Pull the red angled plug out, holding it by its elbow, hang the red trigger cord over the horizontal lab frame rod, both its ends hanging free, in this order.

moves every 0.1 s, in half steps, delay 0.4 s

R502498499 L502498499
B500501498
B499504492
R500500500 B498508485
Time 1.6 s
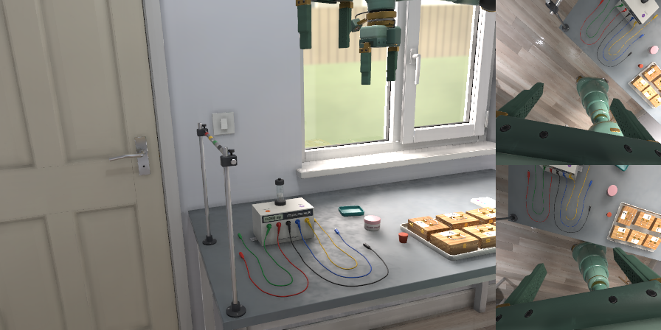C515 R580516495500600500574500568110e652465502 L537494443499600501573500568110e560462378

R499500498 B498512478
B497516470
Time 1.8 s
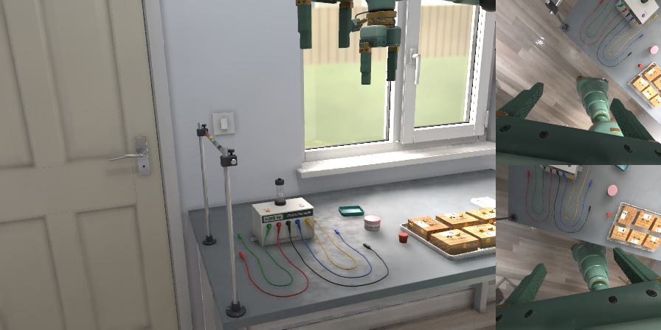C515 R580516495501600500574500568110e652465502 L537494443499600501574500568110e560462378

B496520462
B496523455
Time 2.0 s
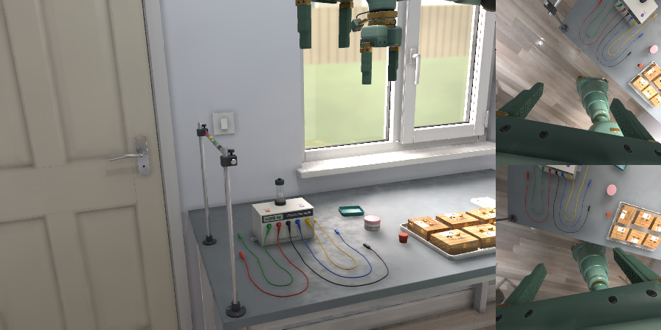C515 R581516496501600500575500566110e652465502 L537494444499600501575500567110e559462378

B496527449
B495530443
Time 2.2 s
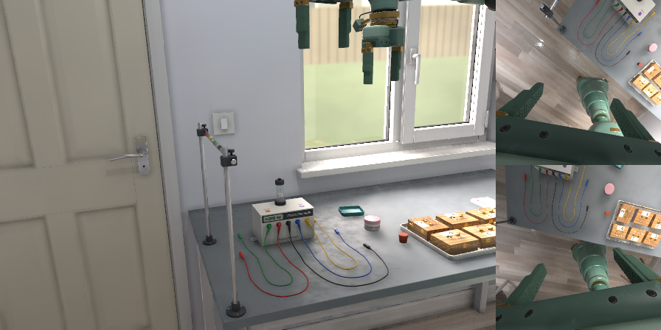C515 R582516497500600500577500564110e654465500 L537493447499600501577500564110e557462380

B495533438
L499500498 B495535433
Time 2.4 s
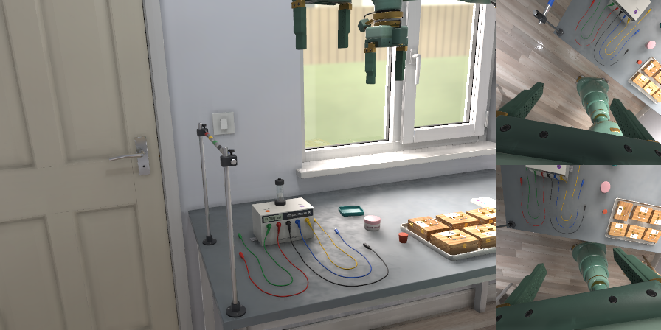C515 R586516498501600500581500559110e657465497 L537494451499600501581500559110e554462383

B494538428
B494540424
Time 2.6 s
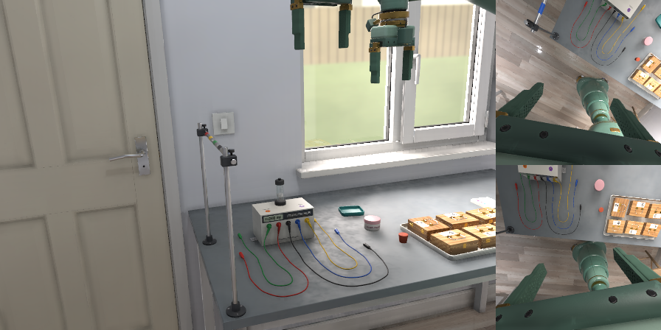C515 R590516500500600500585500552110e660465494 L538493457499600501585500552110e549462387

B494541422
B494543419
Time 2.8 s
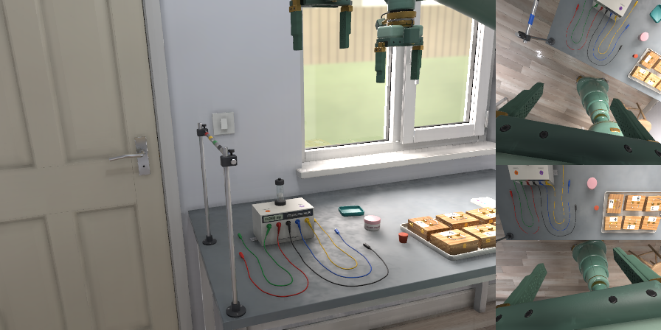C515 R595516501500600500590500544110e665465489 L539493464500600501590500544110e544462393

B494544417
B494544417
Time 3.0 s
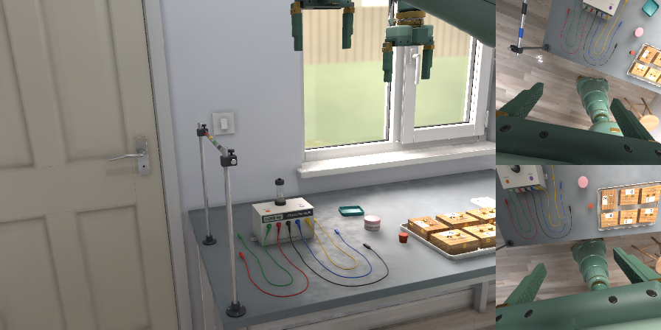C515 R601516503500600500594500533110e669465482 L541494472500600501594500533110e538462400

B494545416
B494544416
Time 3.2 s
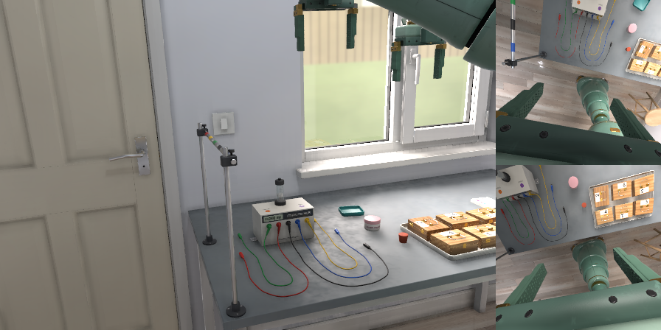C515 R608516503500600500598500522110e673465475 L545494479500600501598500522110e534462409

B494543418
B494542420
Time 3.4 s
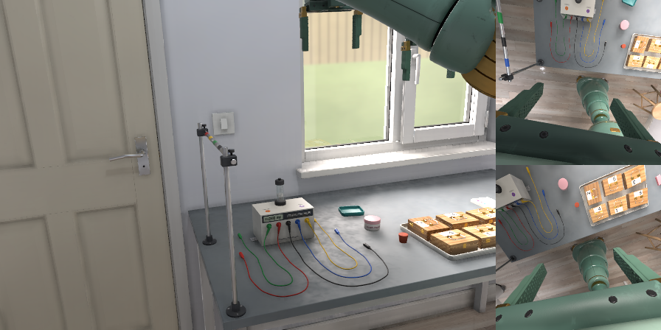C515 R615516503500600500600500509110e676465467 L549494487500600501600500510110e529462419

B494541423
B494539426
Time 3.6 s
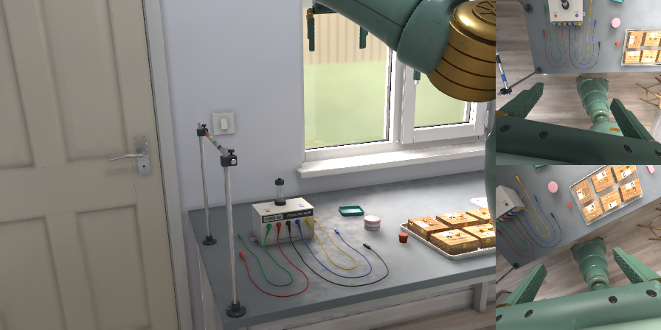C515 R622516501500600500600500496110e678465458 L555494495500600501600500497110e526462429

B494537430
B494535434
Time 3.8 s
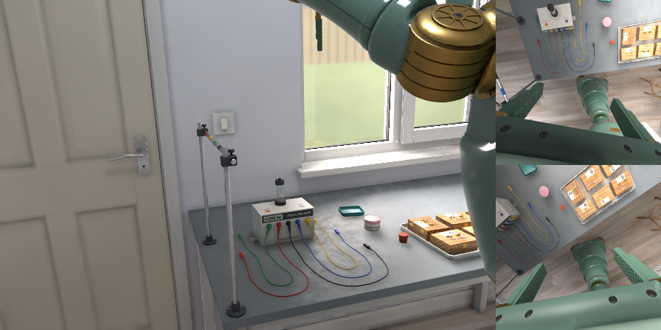C515 R629516499500600500599500484110e679465449 L561494501500600501599500484110e525462439

B495532439
B496529445
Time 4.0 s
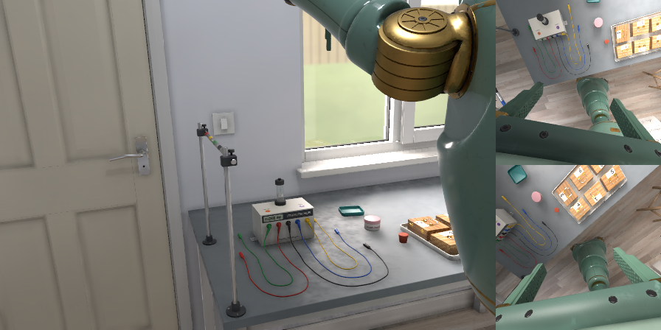C515 R635516497500600499596500473110e679465441 L568494506501600501596500473110e525462449

B496526451
B496522458
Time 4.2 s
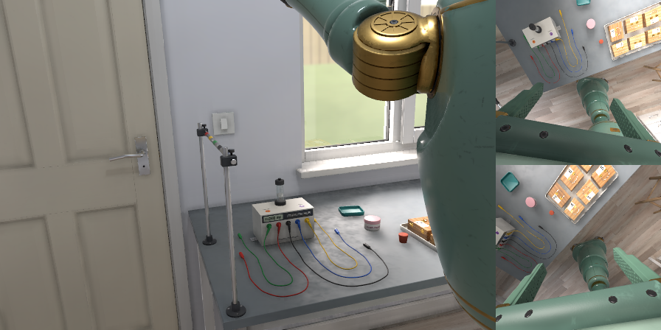C515 R640516493500600499593500463110e678465433 L574494510501600501593500463110e526462458

B496519465
B497515472
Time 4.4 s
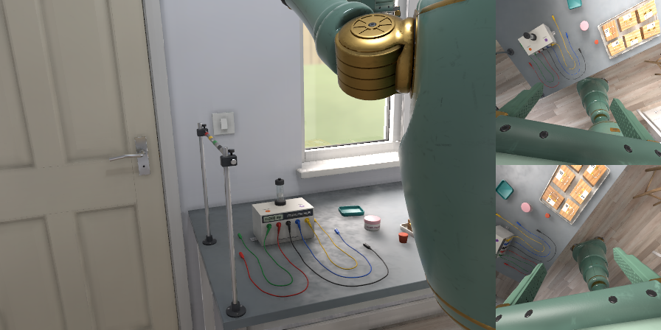C515 R644516490500600500589500455110e676465427 L580494513501600501589500455110e527462466

B498510480
B499506487
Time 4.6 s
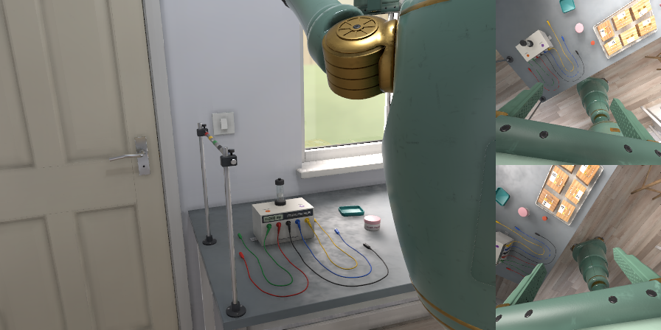C515 R647516488500600499586500449110e675465422 L585494515501600501586500449110e529462472

hold
hold
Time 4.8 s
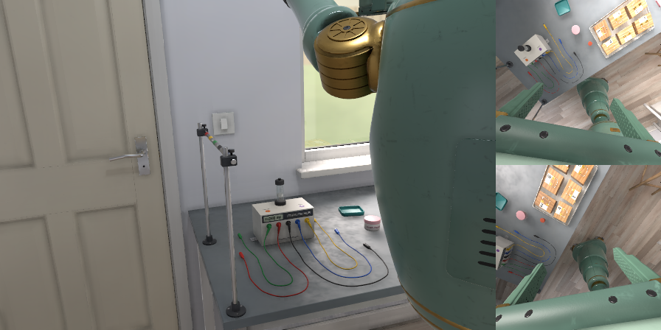C515 R649516486500600499583500444110e673465418 L588494516501600501583500445110e530462477

hold
hold
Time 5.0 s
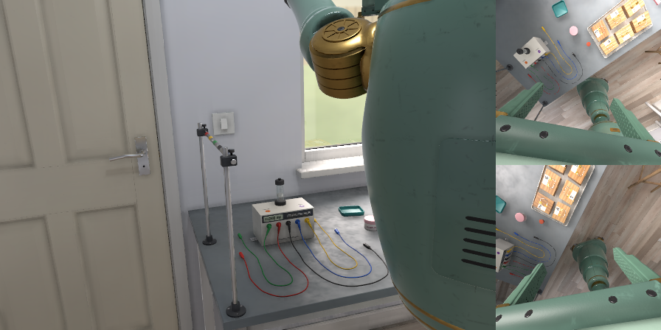C515 R650516485500600499582500442110e672465416 L590494516501600501582500442110e531462479

hold
hold
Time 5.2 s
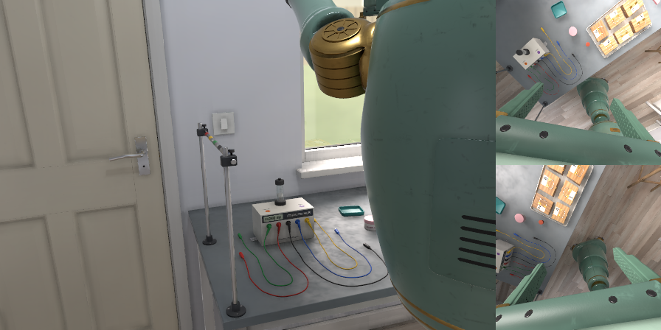C515 R651516485500600499581500442110e672465416 L591494516501600501581500442110e532462480

L486518502500496500460
L470538506502492499460
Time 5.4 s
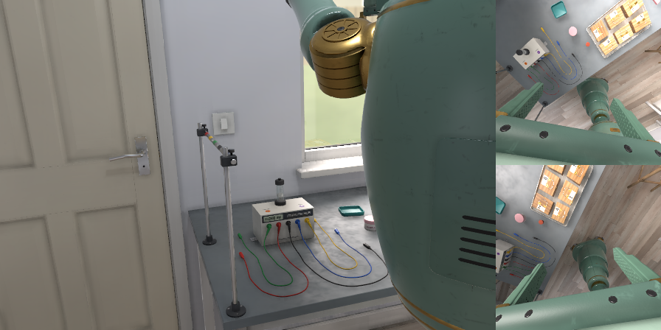C515 R651516485500600499581500442110e672465416 L591494516501600501581500442110e532462480

L455560510502486499460
L445574510502482499460
L437586512502480499471
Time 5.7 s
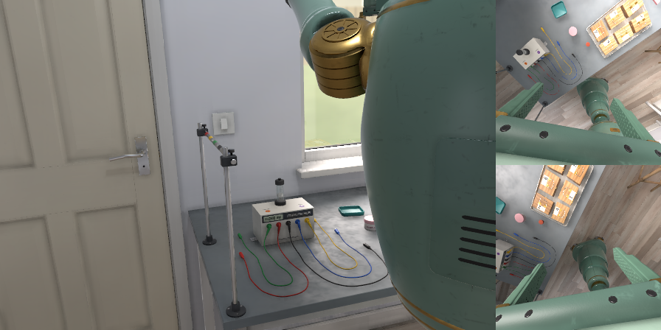C515 R651516485500600499581500442110e672465416 L591494516501600501581500442110e532462480

L435588513502480499500
L437588512502480499500
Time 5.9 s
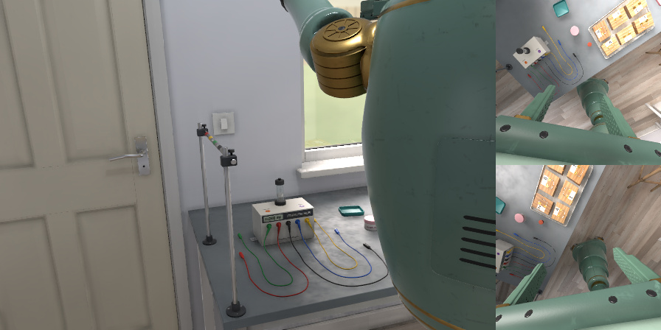C515 R651516484500600499581500442110e672465416 L588498517501600502583500444070e528465481

L437586510502480499500
L435588511502480499500
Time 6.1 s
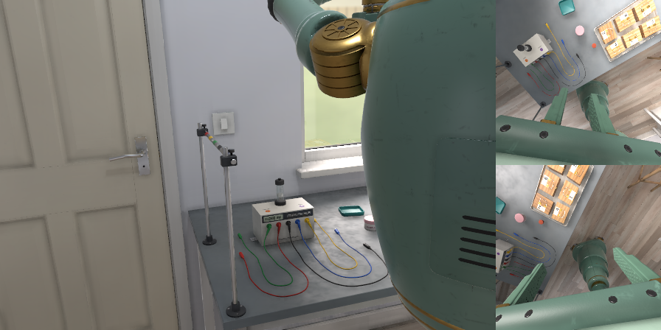C515 R651516485500600499581500442110e672465416 L582506518501600502587500450030e521469481

L437588512502480499500
L437590512504478499500
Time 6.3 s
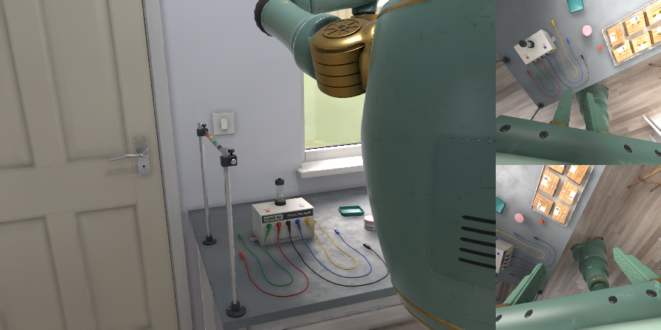C515 R651516485500600499581500442110e672465416 L575516520501600503590500457020e514475482

L437590512504478499500
L437590510502480499500
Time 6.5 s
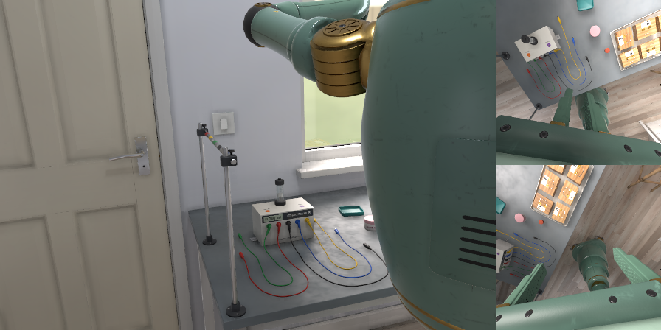C515 R651516485500600499581500442110e672465416 L568525522501600504593500464020e507481481

L438588510502480499500
L438588510502478499500
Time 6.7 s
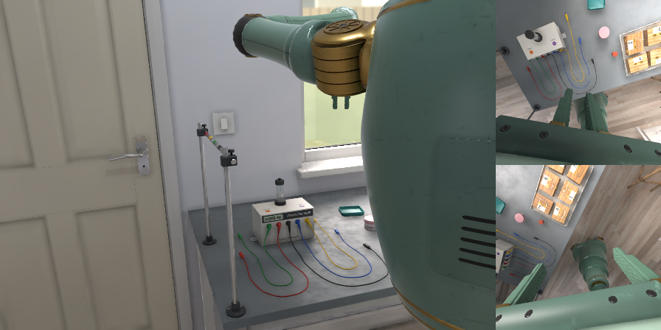C515 R651516485500600499581500442110e672465416 L562535523501600505596500471020e502486479

L437590510502478499500
L437590510502480499500
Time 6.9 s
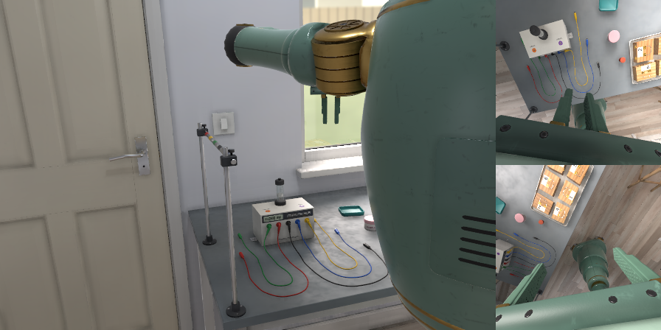C515 R651516485500600499581500442110e672465416 L555545525501600506598500480020e497491477

L438590510504480501500
L440590509504478501500
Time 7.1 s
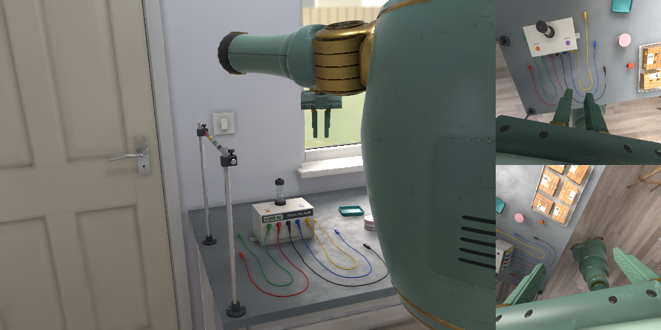C515 R651516485500600499581500442110e672465416 L548555526501600506599500487020e493495475

L442590509502478499500
L444590508502480499500
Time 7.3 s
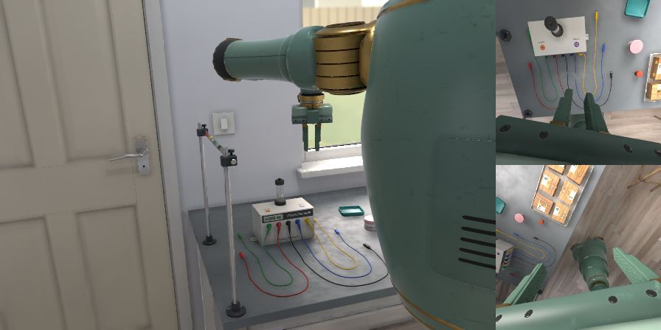C515 R651516485500600499581500442110e672465416 L541565528500600507600500496020e490498473

L447586510502480499500
L458568507502484499500e513514509
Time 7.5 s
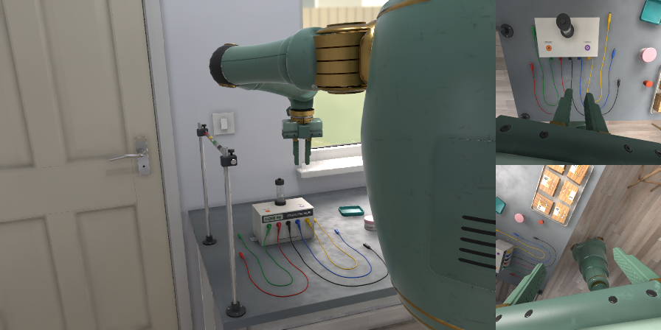C515 R651516485500600499581500442110e672465416 L535575529499600508600500503020e489501472

L470548504502488499500e510510508
L486522504
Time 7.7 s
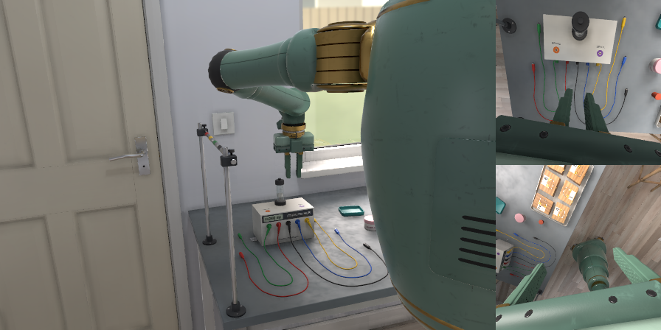C515 R651516485500600500581500442110e672465416 L528585530499600508599500512020e488504472

L496508499501498502500
hold
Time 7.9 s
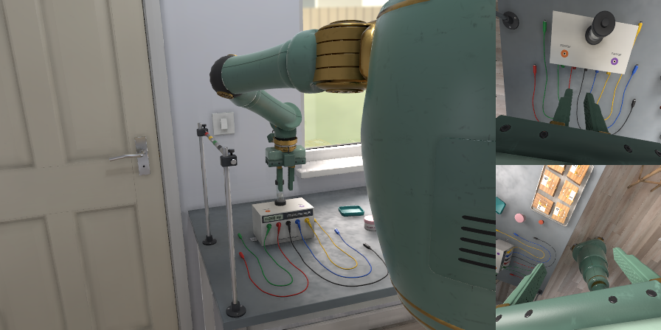C515 R651516485500600500581500442110e672465416 L522595532498600508598500519020e489507472

hold
hold
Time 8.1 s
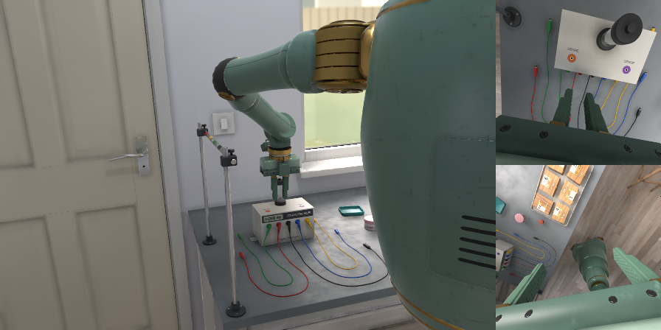C515 R651516485500600499581500442110e672465416 L519601532498600508597500523020e491508473

hold
L503516503
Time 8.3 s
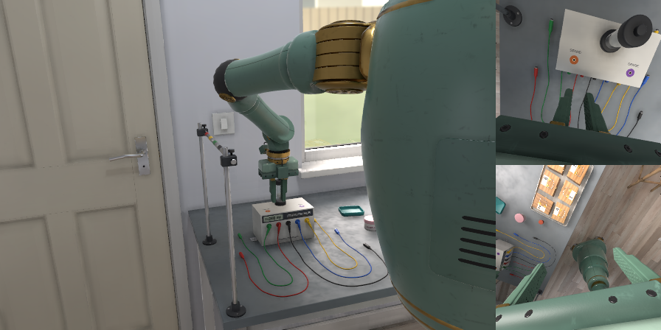C515 R651516485500600499581500442110e672465416 L518602532498600508597500524020e491509473

L506536509
L507552511
L505560511
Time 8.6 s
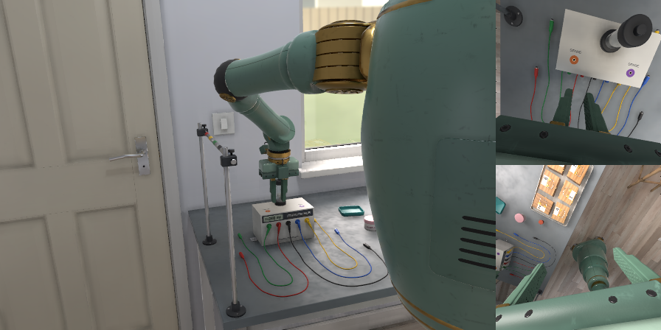C515 R651516485500600499581500442110e672465416 L518602532497600509597500524020e491509473

L502560508
L499554504
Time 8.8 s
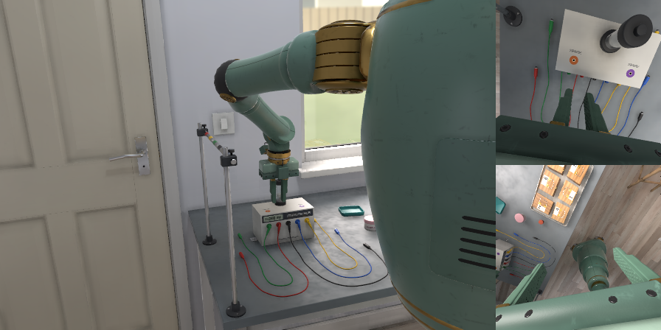C515 R651516484500600499581500442110e672465416 L519603533498600509597500524020e492509474

L499544502502498499500
L499536502
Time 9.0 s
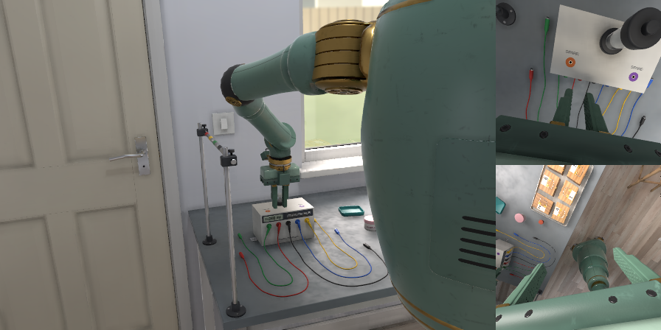C515 R651516485500600499581500442110e672465416 L519609534498600508597500524020e495512476

L499528502
L501520502
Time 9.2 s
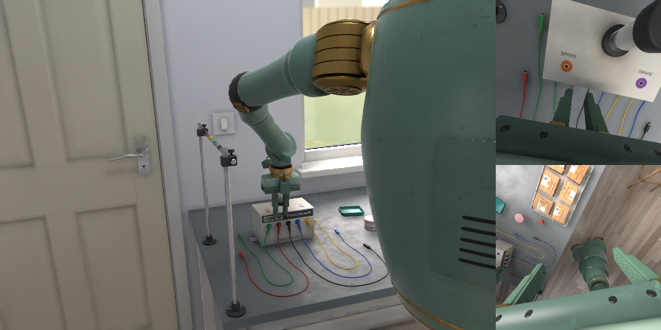C515 R651516485500600499581500442110e672465416 L520616535498600508597500524020e499517477

L500510500
hold
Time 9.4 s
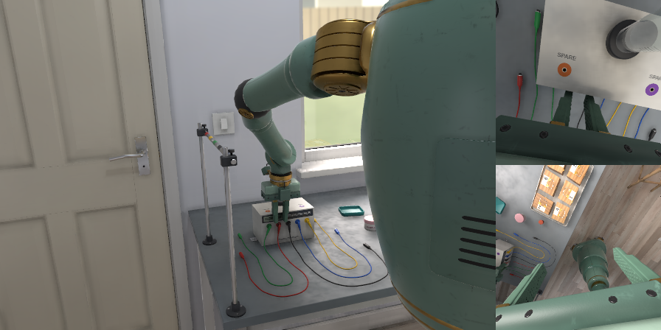C515 R651516485500600499581500442110e672465416 L520621535498600508597500525020e502520478

hold
hold
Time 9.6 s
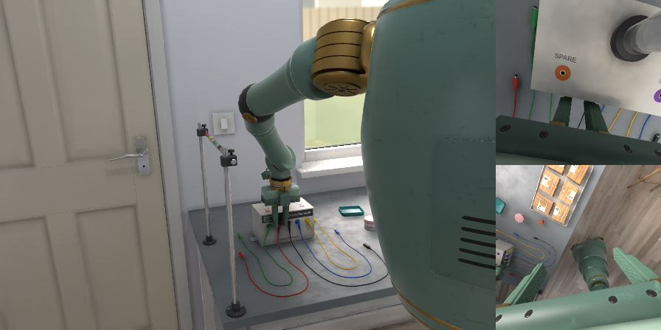C515 R651516485500600499581500442110e672465416 L520625536498600508597500525020e504523478

hold
L500498500500500500480
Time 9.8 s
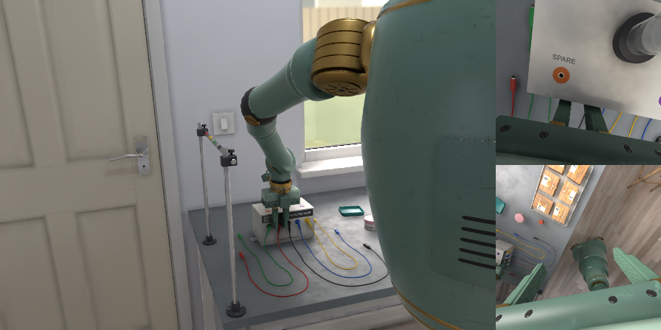C515 R651516485500600499581500442110e672465416 L520626536498600508597500525020e505524478

hold
L502498499
hold
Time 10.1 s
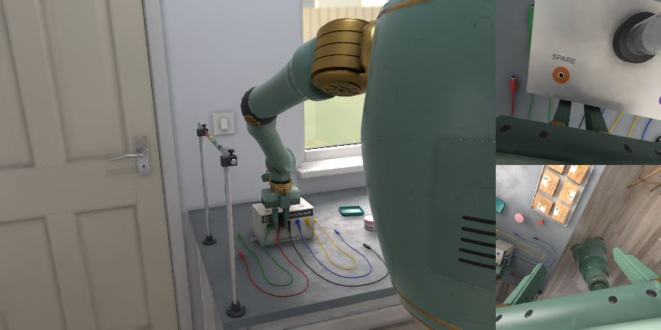C515 R651516485500600499581500442110e672465416 L520626536498600509597500525020e505524478

L501498498
L502498493
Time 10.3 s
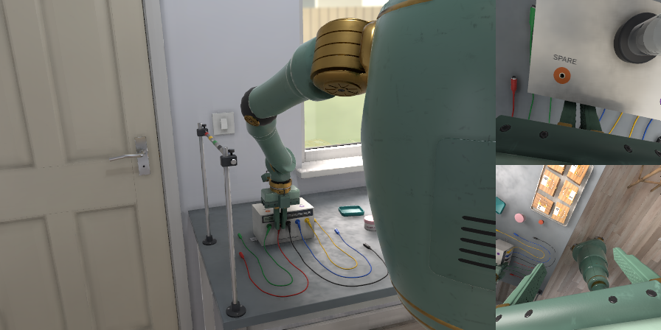C515 R651516485500600499581500442110e672465416 L519626536498600508597500525008e505524478

L505498488
L506498482
L508498475
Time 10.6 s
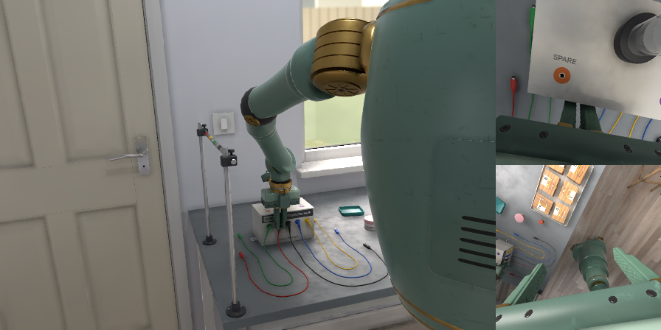C515 R651516485500600499581500442110e672465416 L519626536498600508597500525008e505524478

L509498473
L507498478
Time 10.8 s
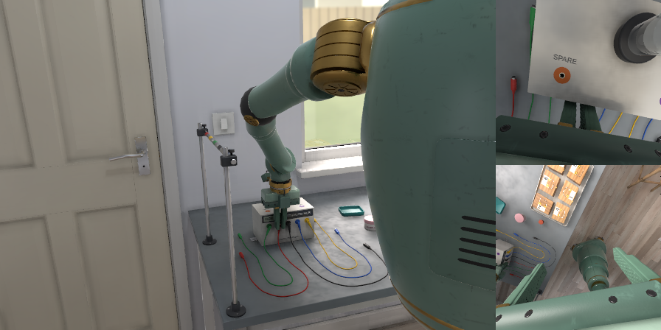C515 R651516485500600499581500442110e672465416 L519626536498600509597500526008e505524478

L503500481
L503500487
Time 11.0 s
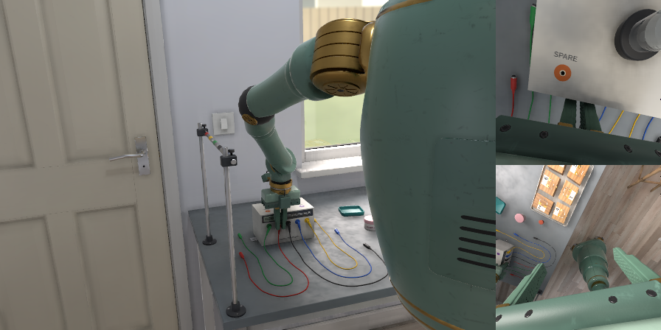C515 R651516485500600499581500442110e672465416 L520626535497600509597500526008e504523478

L502500493
hold
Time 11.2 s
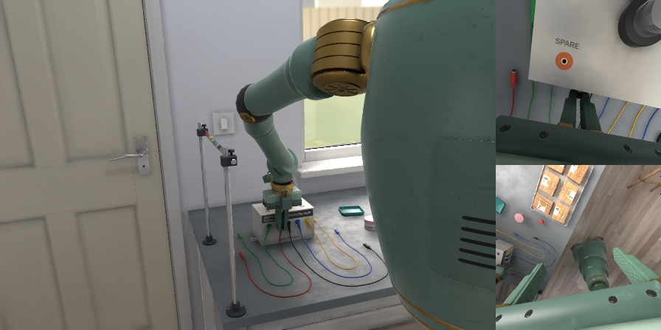C515 R651516484500600499581500442110e672465416 L521626532498600509597500525008e502522477

hold
hold
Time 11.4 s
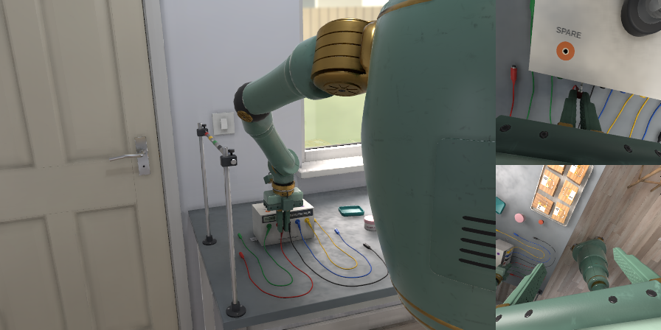C515 R651516485500600499581500442110e672465416 L521626530498600509597500525008e501521477

L504480484500508500500
L508460467498518499500
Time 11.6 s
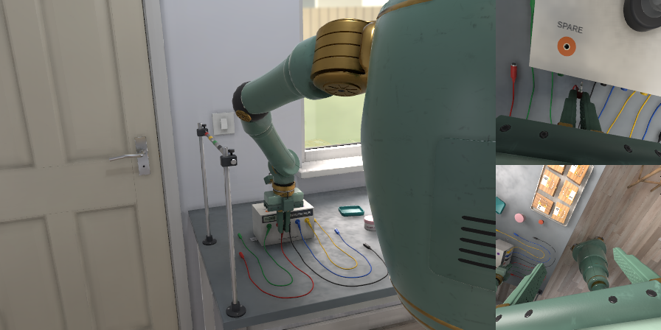C515 R651516485500600499581500442110e672465416 L521626529498600509597500525008e500521477

L511438454498524499500
L512422443498530499500
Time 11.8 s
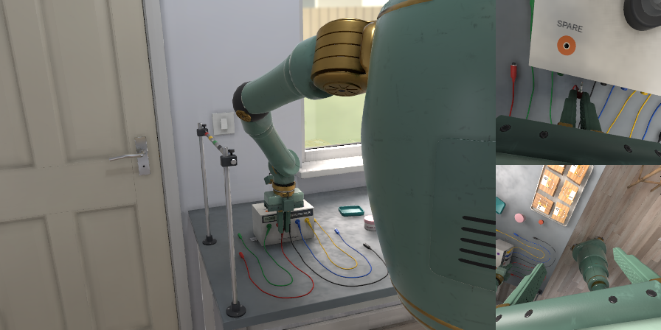C515 R651516485500600499581500442110e672465416 L521626529498600509597500525008e501521477

L513412439498534501500
L511408439498536501500
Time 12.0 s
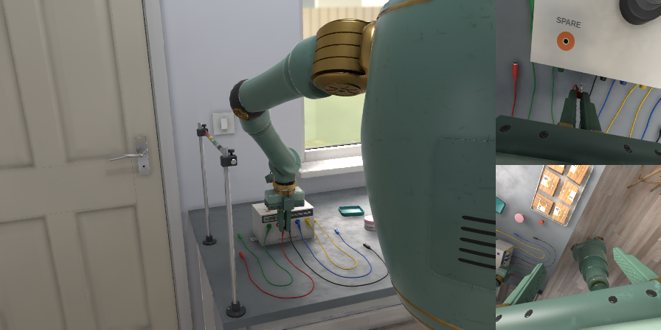C515 R651516485500600499581500442110e672465416 L522623527498600509598500521008e499520476

L508404442500538500500
L505400447504538499500
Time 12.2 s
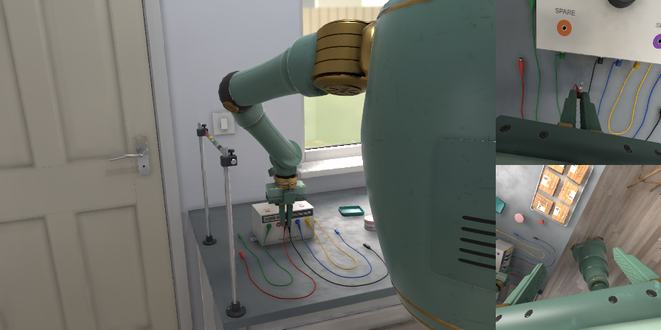C515 R651516485500600499581500442110e672465416 L523616522499600509599500511008e493515474

L501396456505536497500
L497394464509534496500
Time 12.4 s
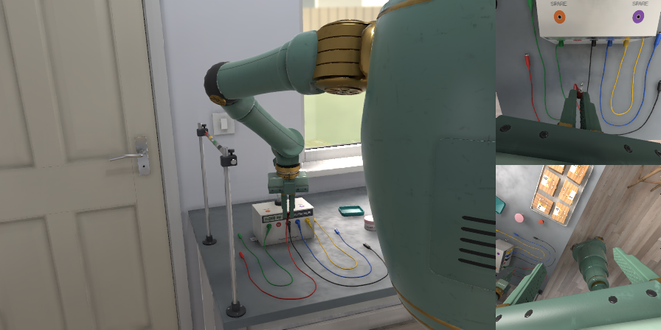C515 R651516485500600499581500442110e672465416 L524606515500600509600500498008e486510469

L489392474513532495500e457488420
Re502502499 L484392486517530494500e460498417
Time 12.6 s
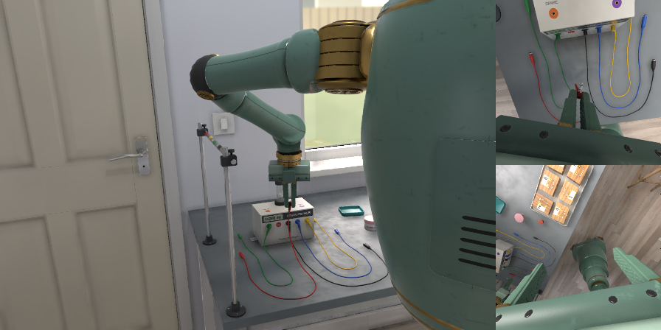C515 R651516485500600499581500442110e672465416 L525596509501599510599500484008e479506463

L476390502522528490500e466506416
L471394514525524485500e472510423
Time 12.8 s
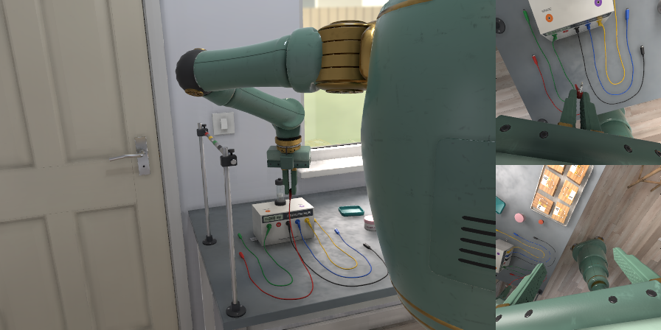C515 R651516485500600499581500442110e672465416 L525584505504599513596500471008e473503455

L461398525527520483500e480514431
L455402532528516482500e486518438
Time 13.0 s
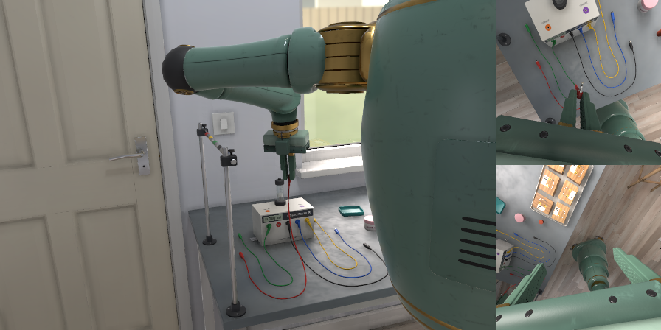C515 R651516485500600499581500442110e672465416 L523573502508598518592500460008e468501447

L445408533528516480500e492524446
L435414527526516481500e494524452
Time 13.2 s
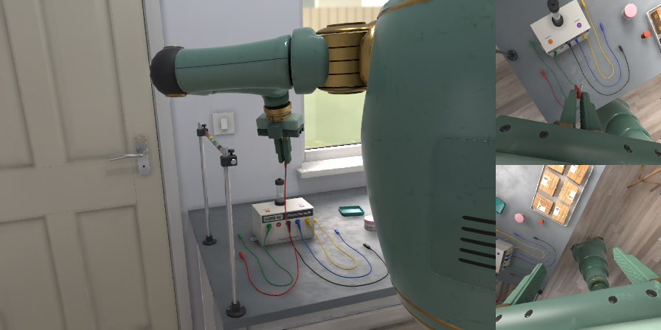C515 R651516485500600499581500442110e672465416 L520561503514596526587500451008e464502438

L423420520525516483500e498526461
L412432513519516485500e500522475
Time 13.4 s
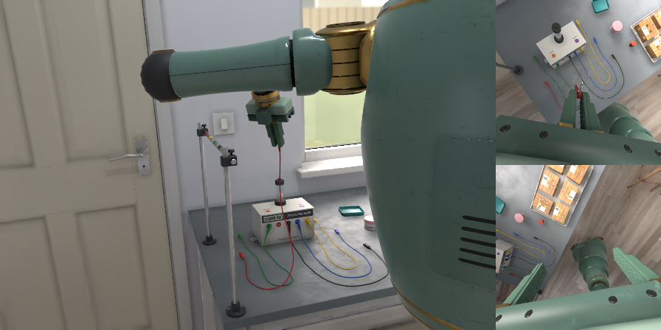C515 R651516484500600499581500442110e672465416 L516550506522591534584500445008e462503430

L404448504513516488500e500512485
L398466496510514491500e501512487
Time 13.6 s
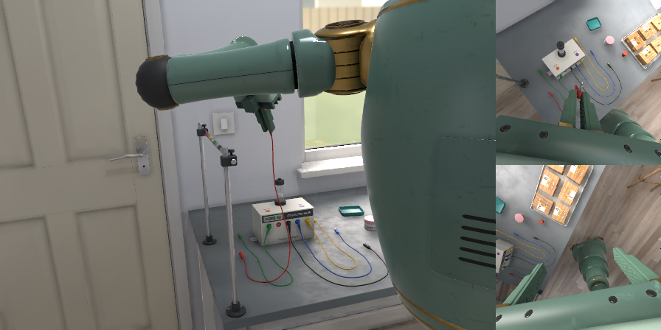C515 R651516485500600499581500442110e672465416 L510540509531586541580500440008e461506424

L394480488507512494500e500506494
L391494479502512499500e500500500
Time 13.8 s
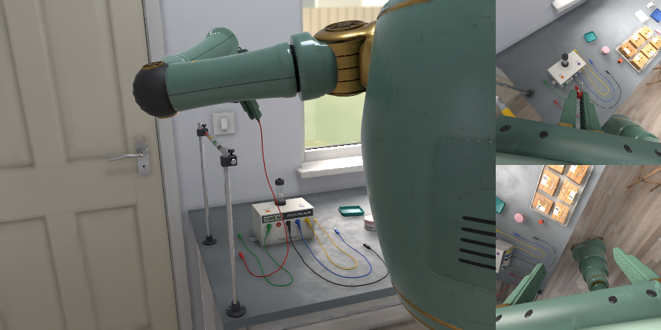C515 R651516485500600499581500442110e672466416 L501532511539580546576500435008e461509420

L394514474500510500500
L400532472502506499500
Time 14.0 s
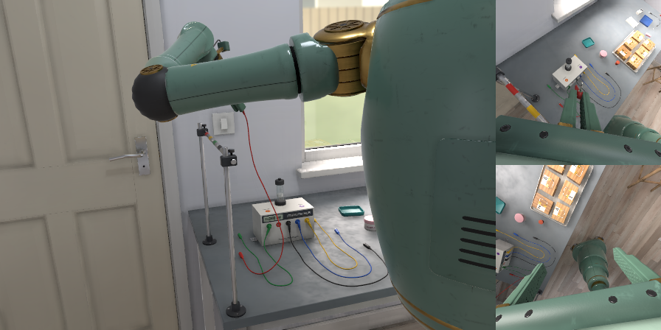C515 R651516485500600499581500442110e672466416 L490527511545576547572500431008e461510418

L420558469503502497500
L442580468503500497500
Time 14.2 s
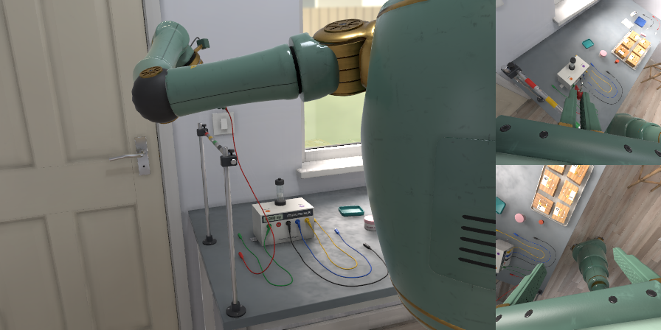C515 R651516485500600499581500442110e672465416 L479526510549574546569500428008e461511417

L467596469505496495500e511554470
L491602471505492495500e518570464
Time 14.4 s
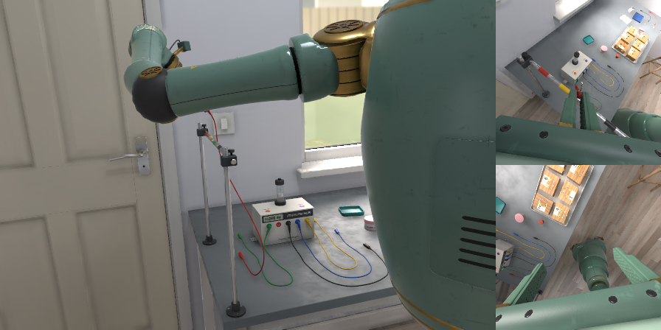C515 R651516485500600500581500442110e672465416 L467528507551574545566500425008e461511417

L510606475505492495500
L519606478507492494500
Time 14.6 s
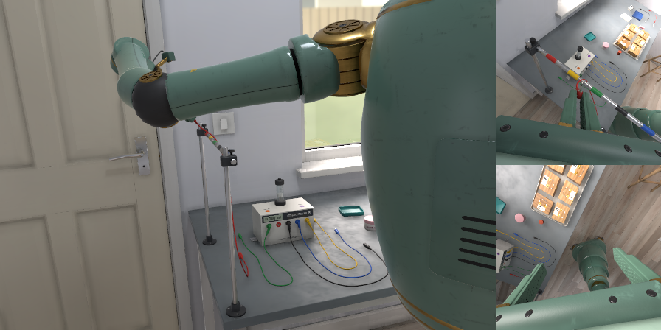C515 R651516485500600499581500442110e672465416 L459535504552572545565500424008e461513416

L522606482507490494500
L523606484505490495500
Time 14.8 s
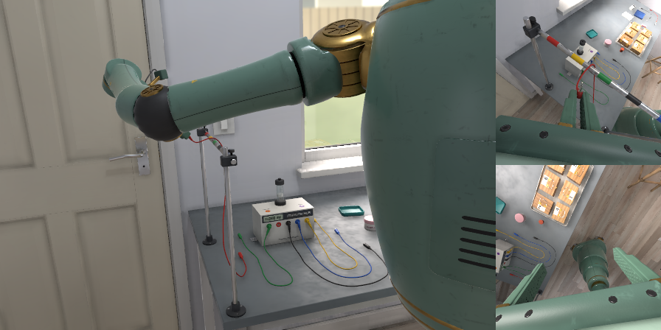C515 R651516485500600499581500442110e672465416 L457546501553570548567500426008e462518413

L521606486505492495500e542570485
L520606491505494495500e537558492
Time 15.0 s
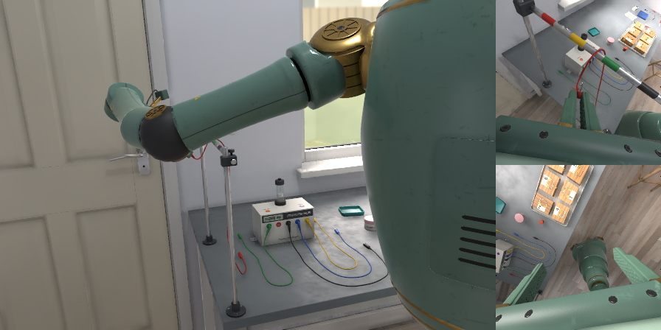C515 R651516485500600499581500442110e672465416 L458557498553568551569500428008e464526409

L521608494505492495500e525538493
L517606495505492497500e522530498
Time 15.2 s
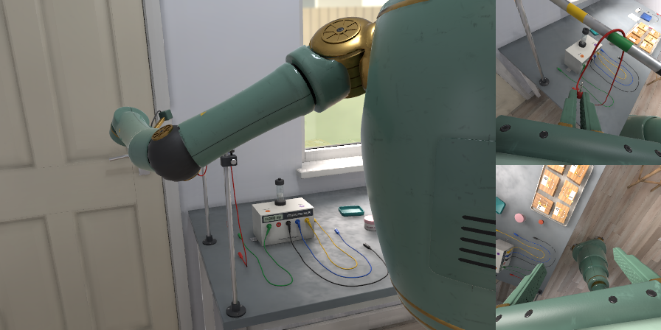C515 R651516485500600499581500442110e672465416 L460569497553565555572500430008e468534405

L514600496506494498500e527536509
L514592496504494499500e527534516
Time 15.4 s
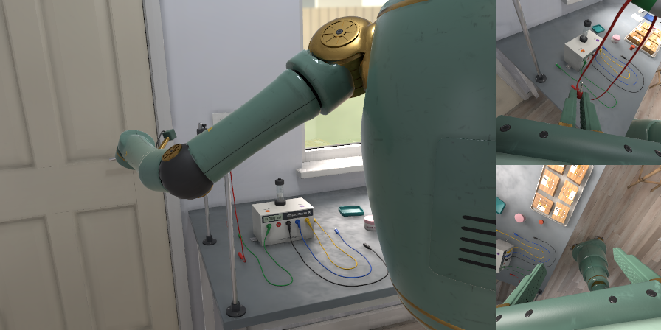C515 R651516484500600499581500442110e672465416 L463581496553562557573500432008e472541403

L512578499501494498500e520524520
L511562501501496498500e516518521
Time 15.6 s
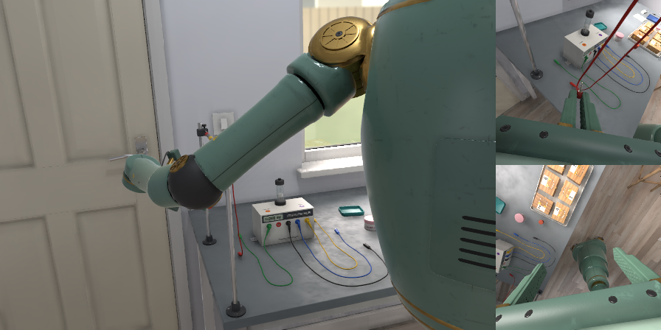C515 R651516485500600499581500442110e672465416 L465593495553560560575499434008e475546403

L506548500502498499500e513514517
L504532501
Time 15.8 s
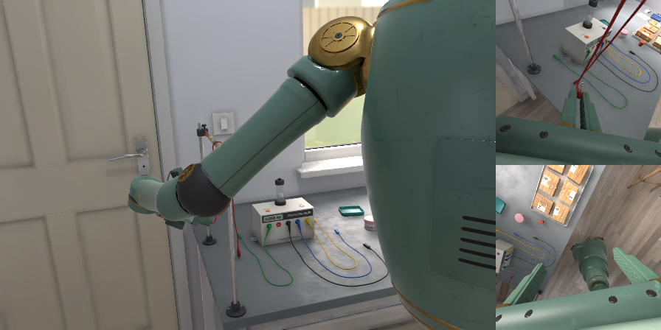C515 R651516484500600500581500442110e672465416 L467603495552558562576500435008e478550404

L502516499500498500500
hold
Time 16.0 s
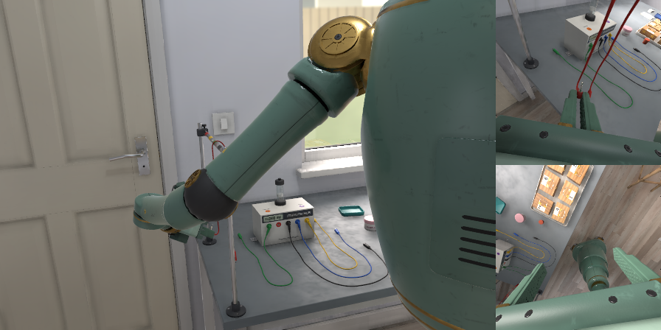C515 R651516485500600500581500442110e672465416 L468611495552557564578500437008e480552406

hold
hold
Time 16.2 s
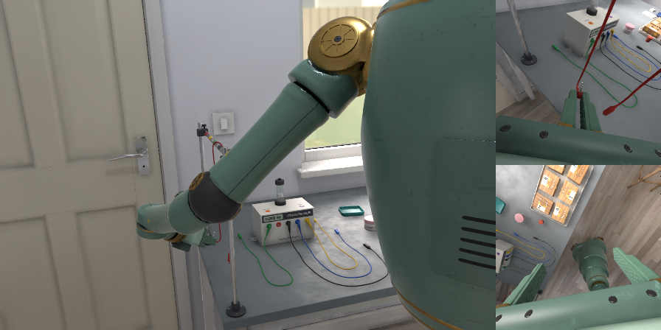C515 R651516485500600499581500442110e672465416 L469616495552556565578500437008e482554409

hold
L500498500500500500537
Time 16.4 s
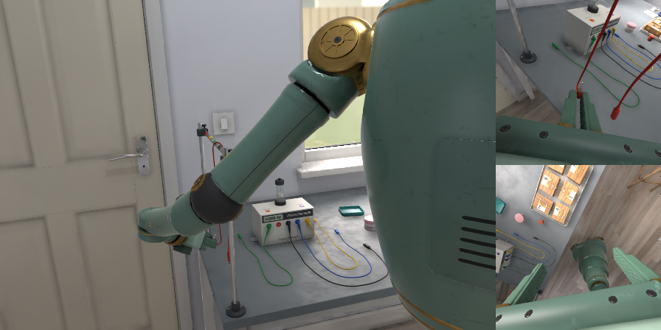C515 R651516485500600499581500442110e672465416 L469618495551556565578500438008e483555410

hold
hold
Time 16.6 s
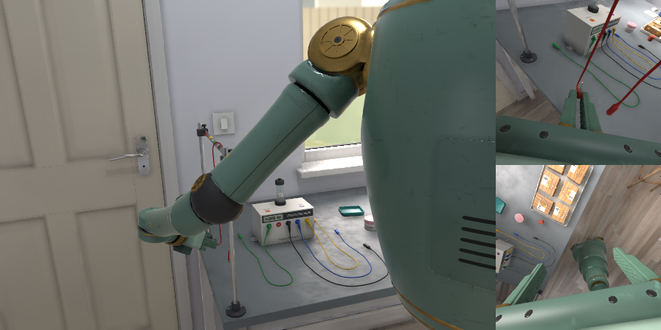C515 R651516485500600499581500442110e672465416 L469617495551556565578500438008e483555410

hold
L493498498
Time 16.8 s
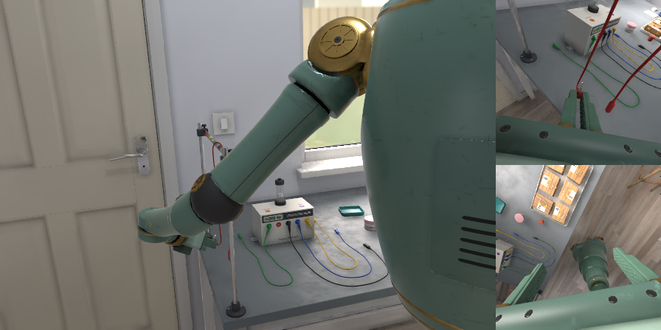C515 R651516485500600499581500442110e672465416 L469617495551556565578500438008e483555410

L477492490499500502500
L456486481497500503500
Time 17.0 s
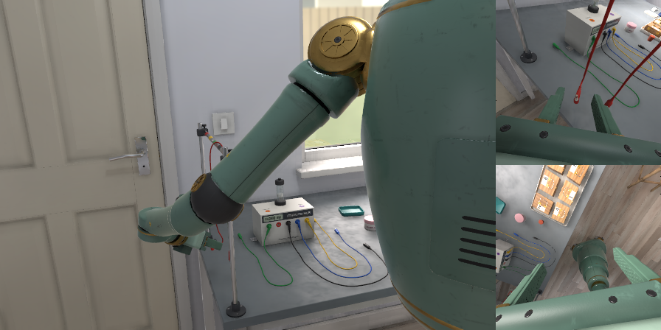C515 R651516485500600499581500442110e672465416 L469617495551556565578500438045e483555409

L435480472495500503500
L425476468493500506500
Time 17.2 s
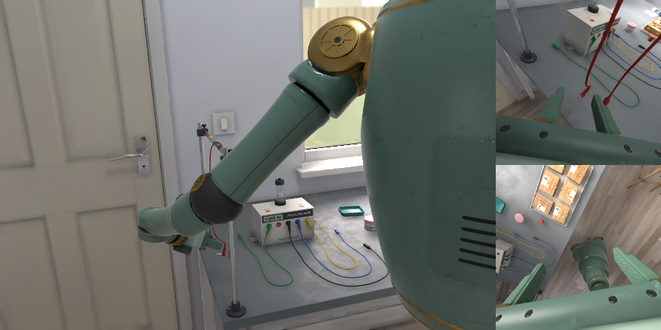C515 R651516485500600499581500442110e672465416 L469617495551556565578500438045e483555409

L425476468493500506500
L433478472495500503500
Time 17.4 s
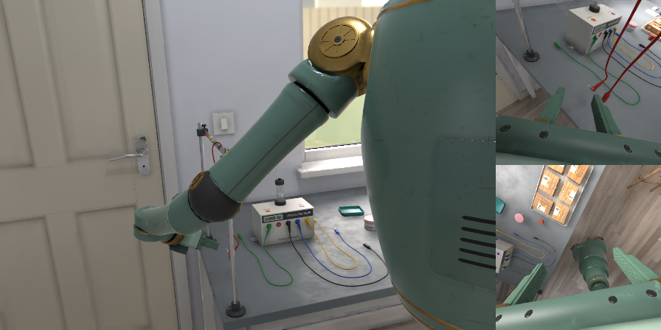C515 R651516485500600499581500442110e672465416 L465616494551557564578500438045e482554410

L449484478497500503500
L470490487497500503500
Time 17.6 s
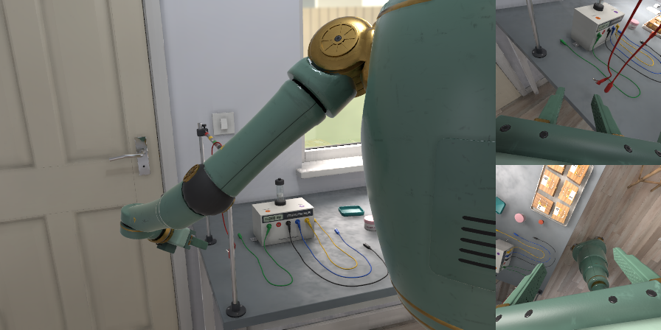C515 R651516485500600499581500442110e672465416 L458614491550559563578500438045e479551411

L486496495
hold
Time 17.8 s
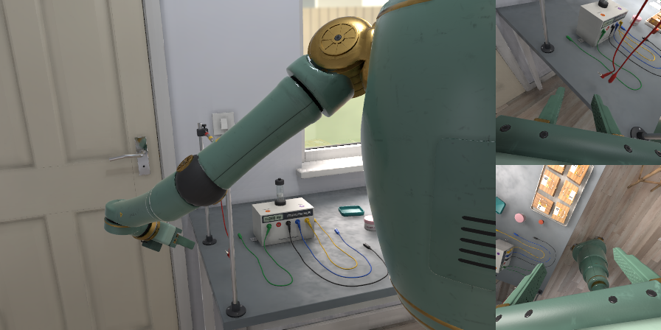C515 R651516485500600499581500442110e672465416 L450612487549562562578500438045e476548413

hold
hold
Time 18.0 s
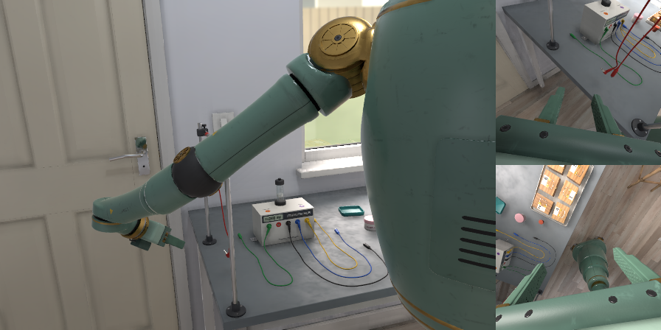C515 R651516485500600499581500442110e672465416 L445610485548563561578500438045e474545417

hold
hold
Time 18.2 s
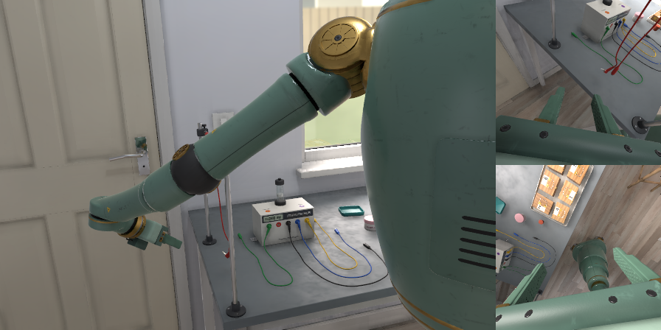C515 R651516485500600499581500442110e672465416 L444610485548563561578500438045e474544418

hold
hold
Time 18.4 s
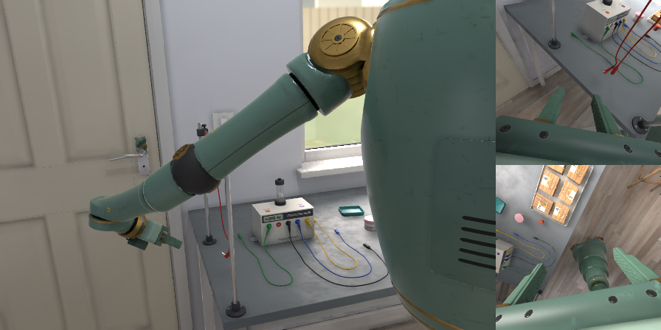C515 R651516485500600499581500442110e672465416 L444610485548563561578500438045e474544418

hold
hold
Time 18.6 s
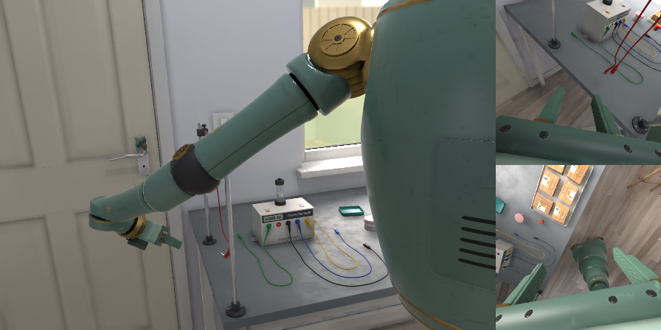C515 R651516485500600499581500442110e672465416 L444610485548563561578500438045e474544418

hold
hold
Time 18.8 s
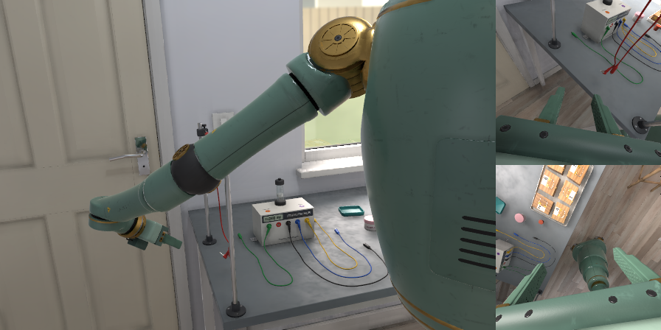C515 R651516485500600499581500442110e672465416 L444610485548563561578500438045e474544418

hold
hold
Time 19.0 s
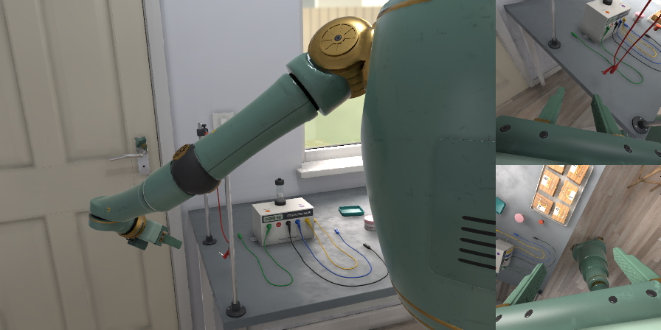C515 R651516485500600499581500442110e672465416 L444610485548563561578500438045e474544418

hold
hold
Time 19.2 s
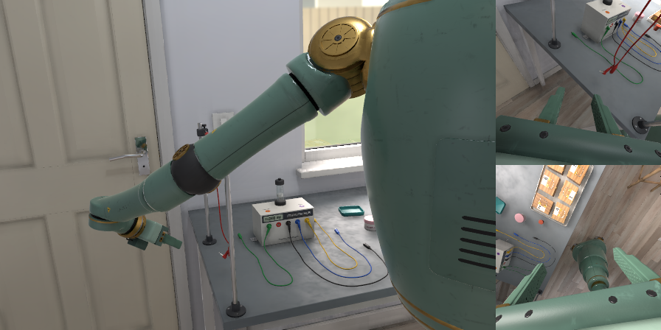C515 R651516485500600499581500442110e672465416 L444610485548563561578500438045e474544418

hold
hold
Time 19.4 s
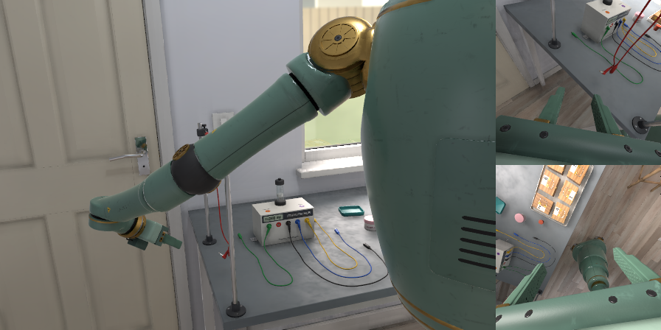C515 R651516485500600499581500442110e672465416 L444610485548563561578500438045e474544418

hold
hold
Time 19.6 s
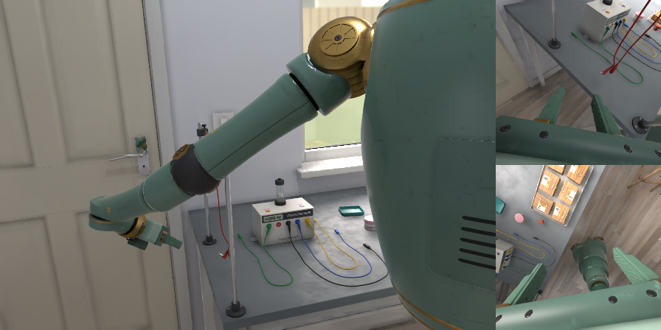C515 R651516485500600499581500442110e672465416 L444610485548563561578500438045e474544418

hold
hold
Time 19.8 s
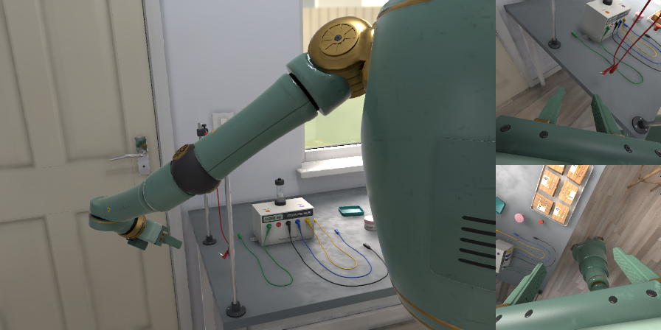C515 R651516485500600499581500442110e672465416 L444610485548563561578500438045e474544418

done
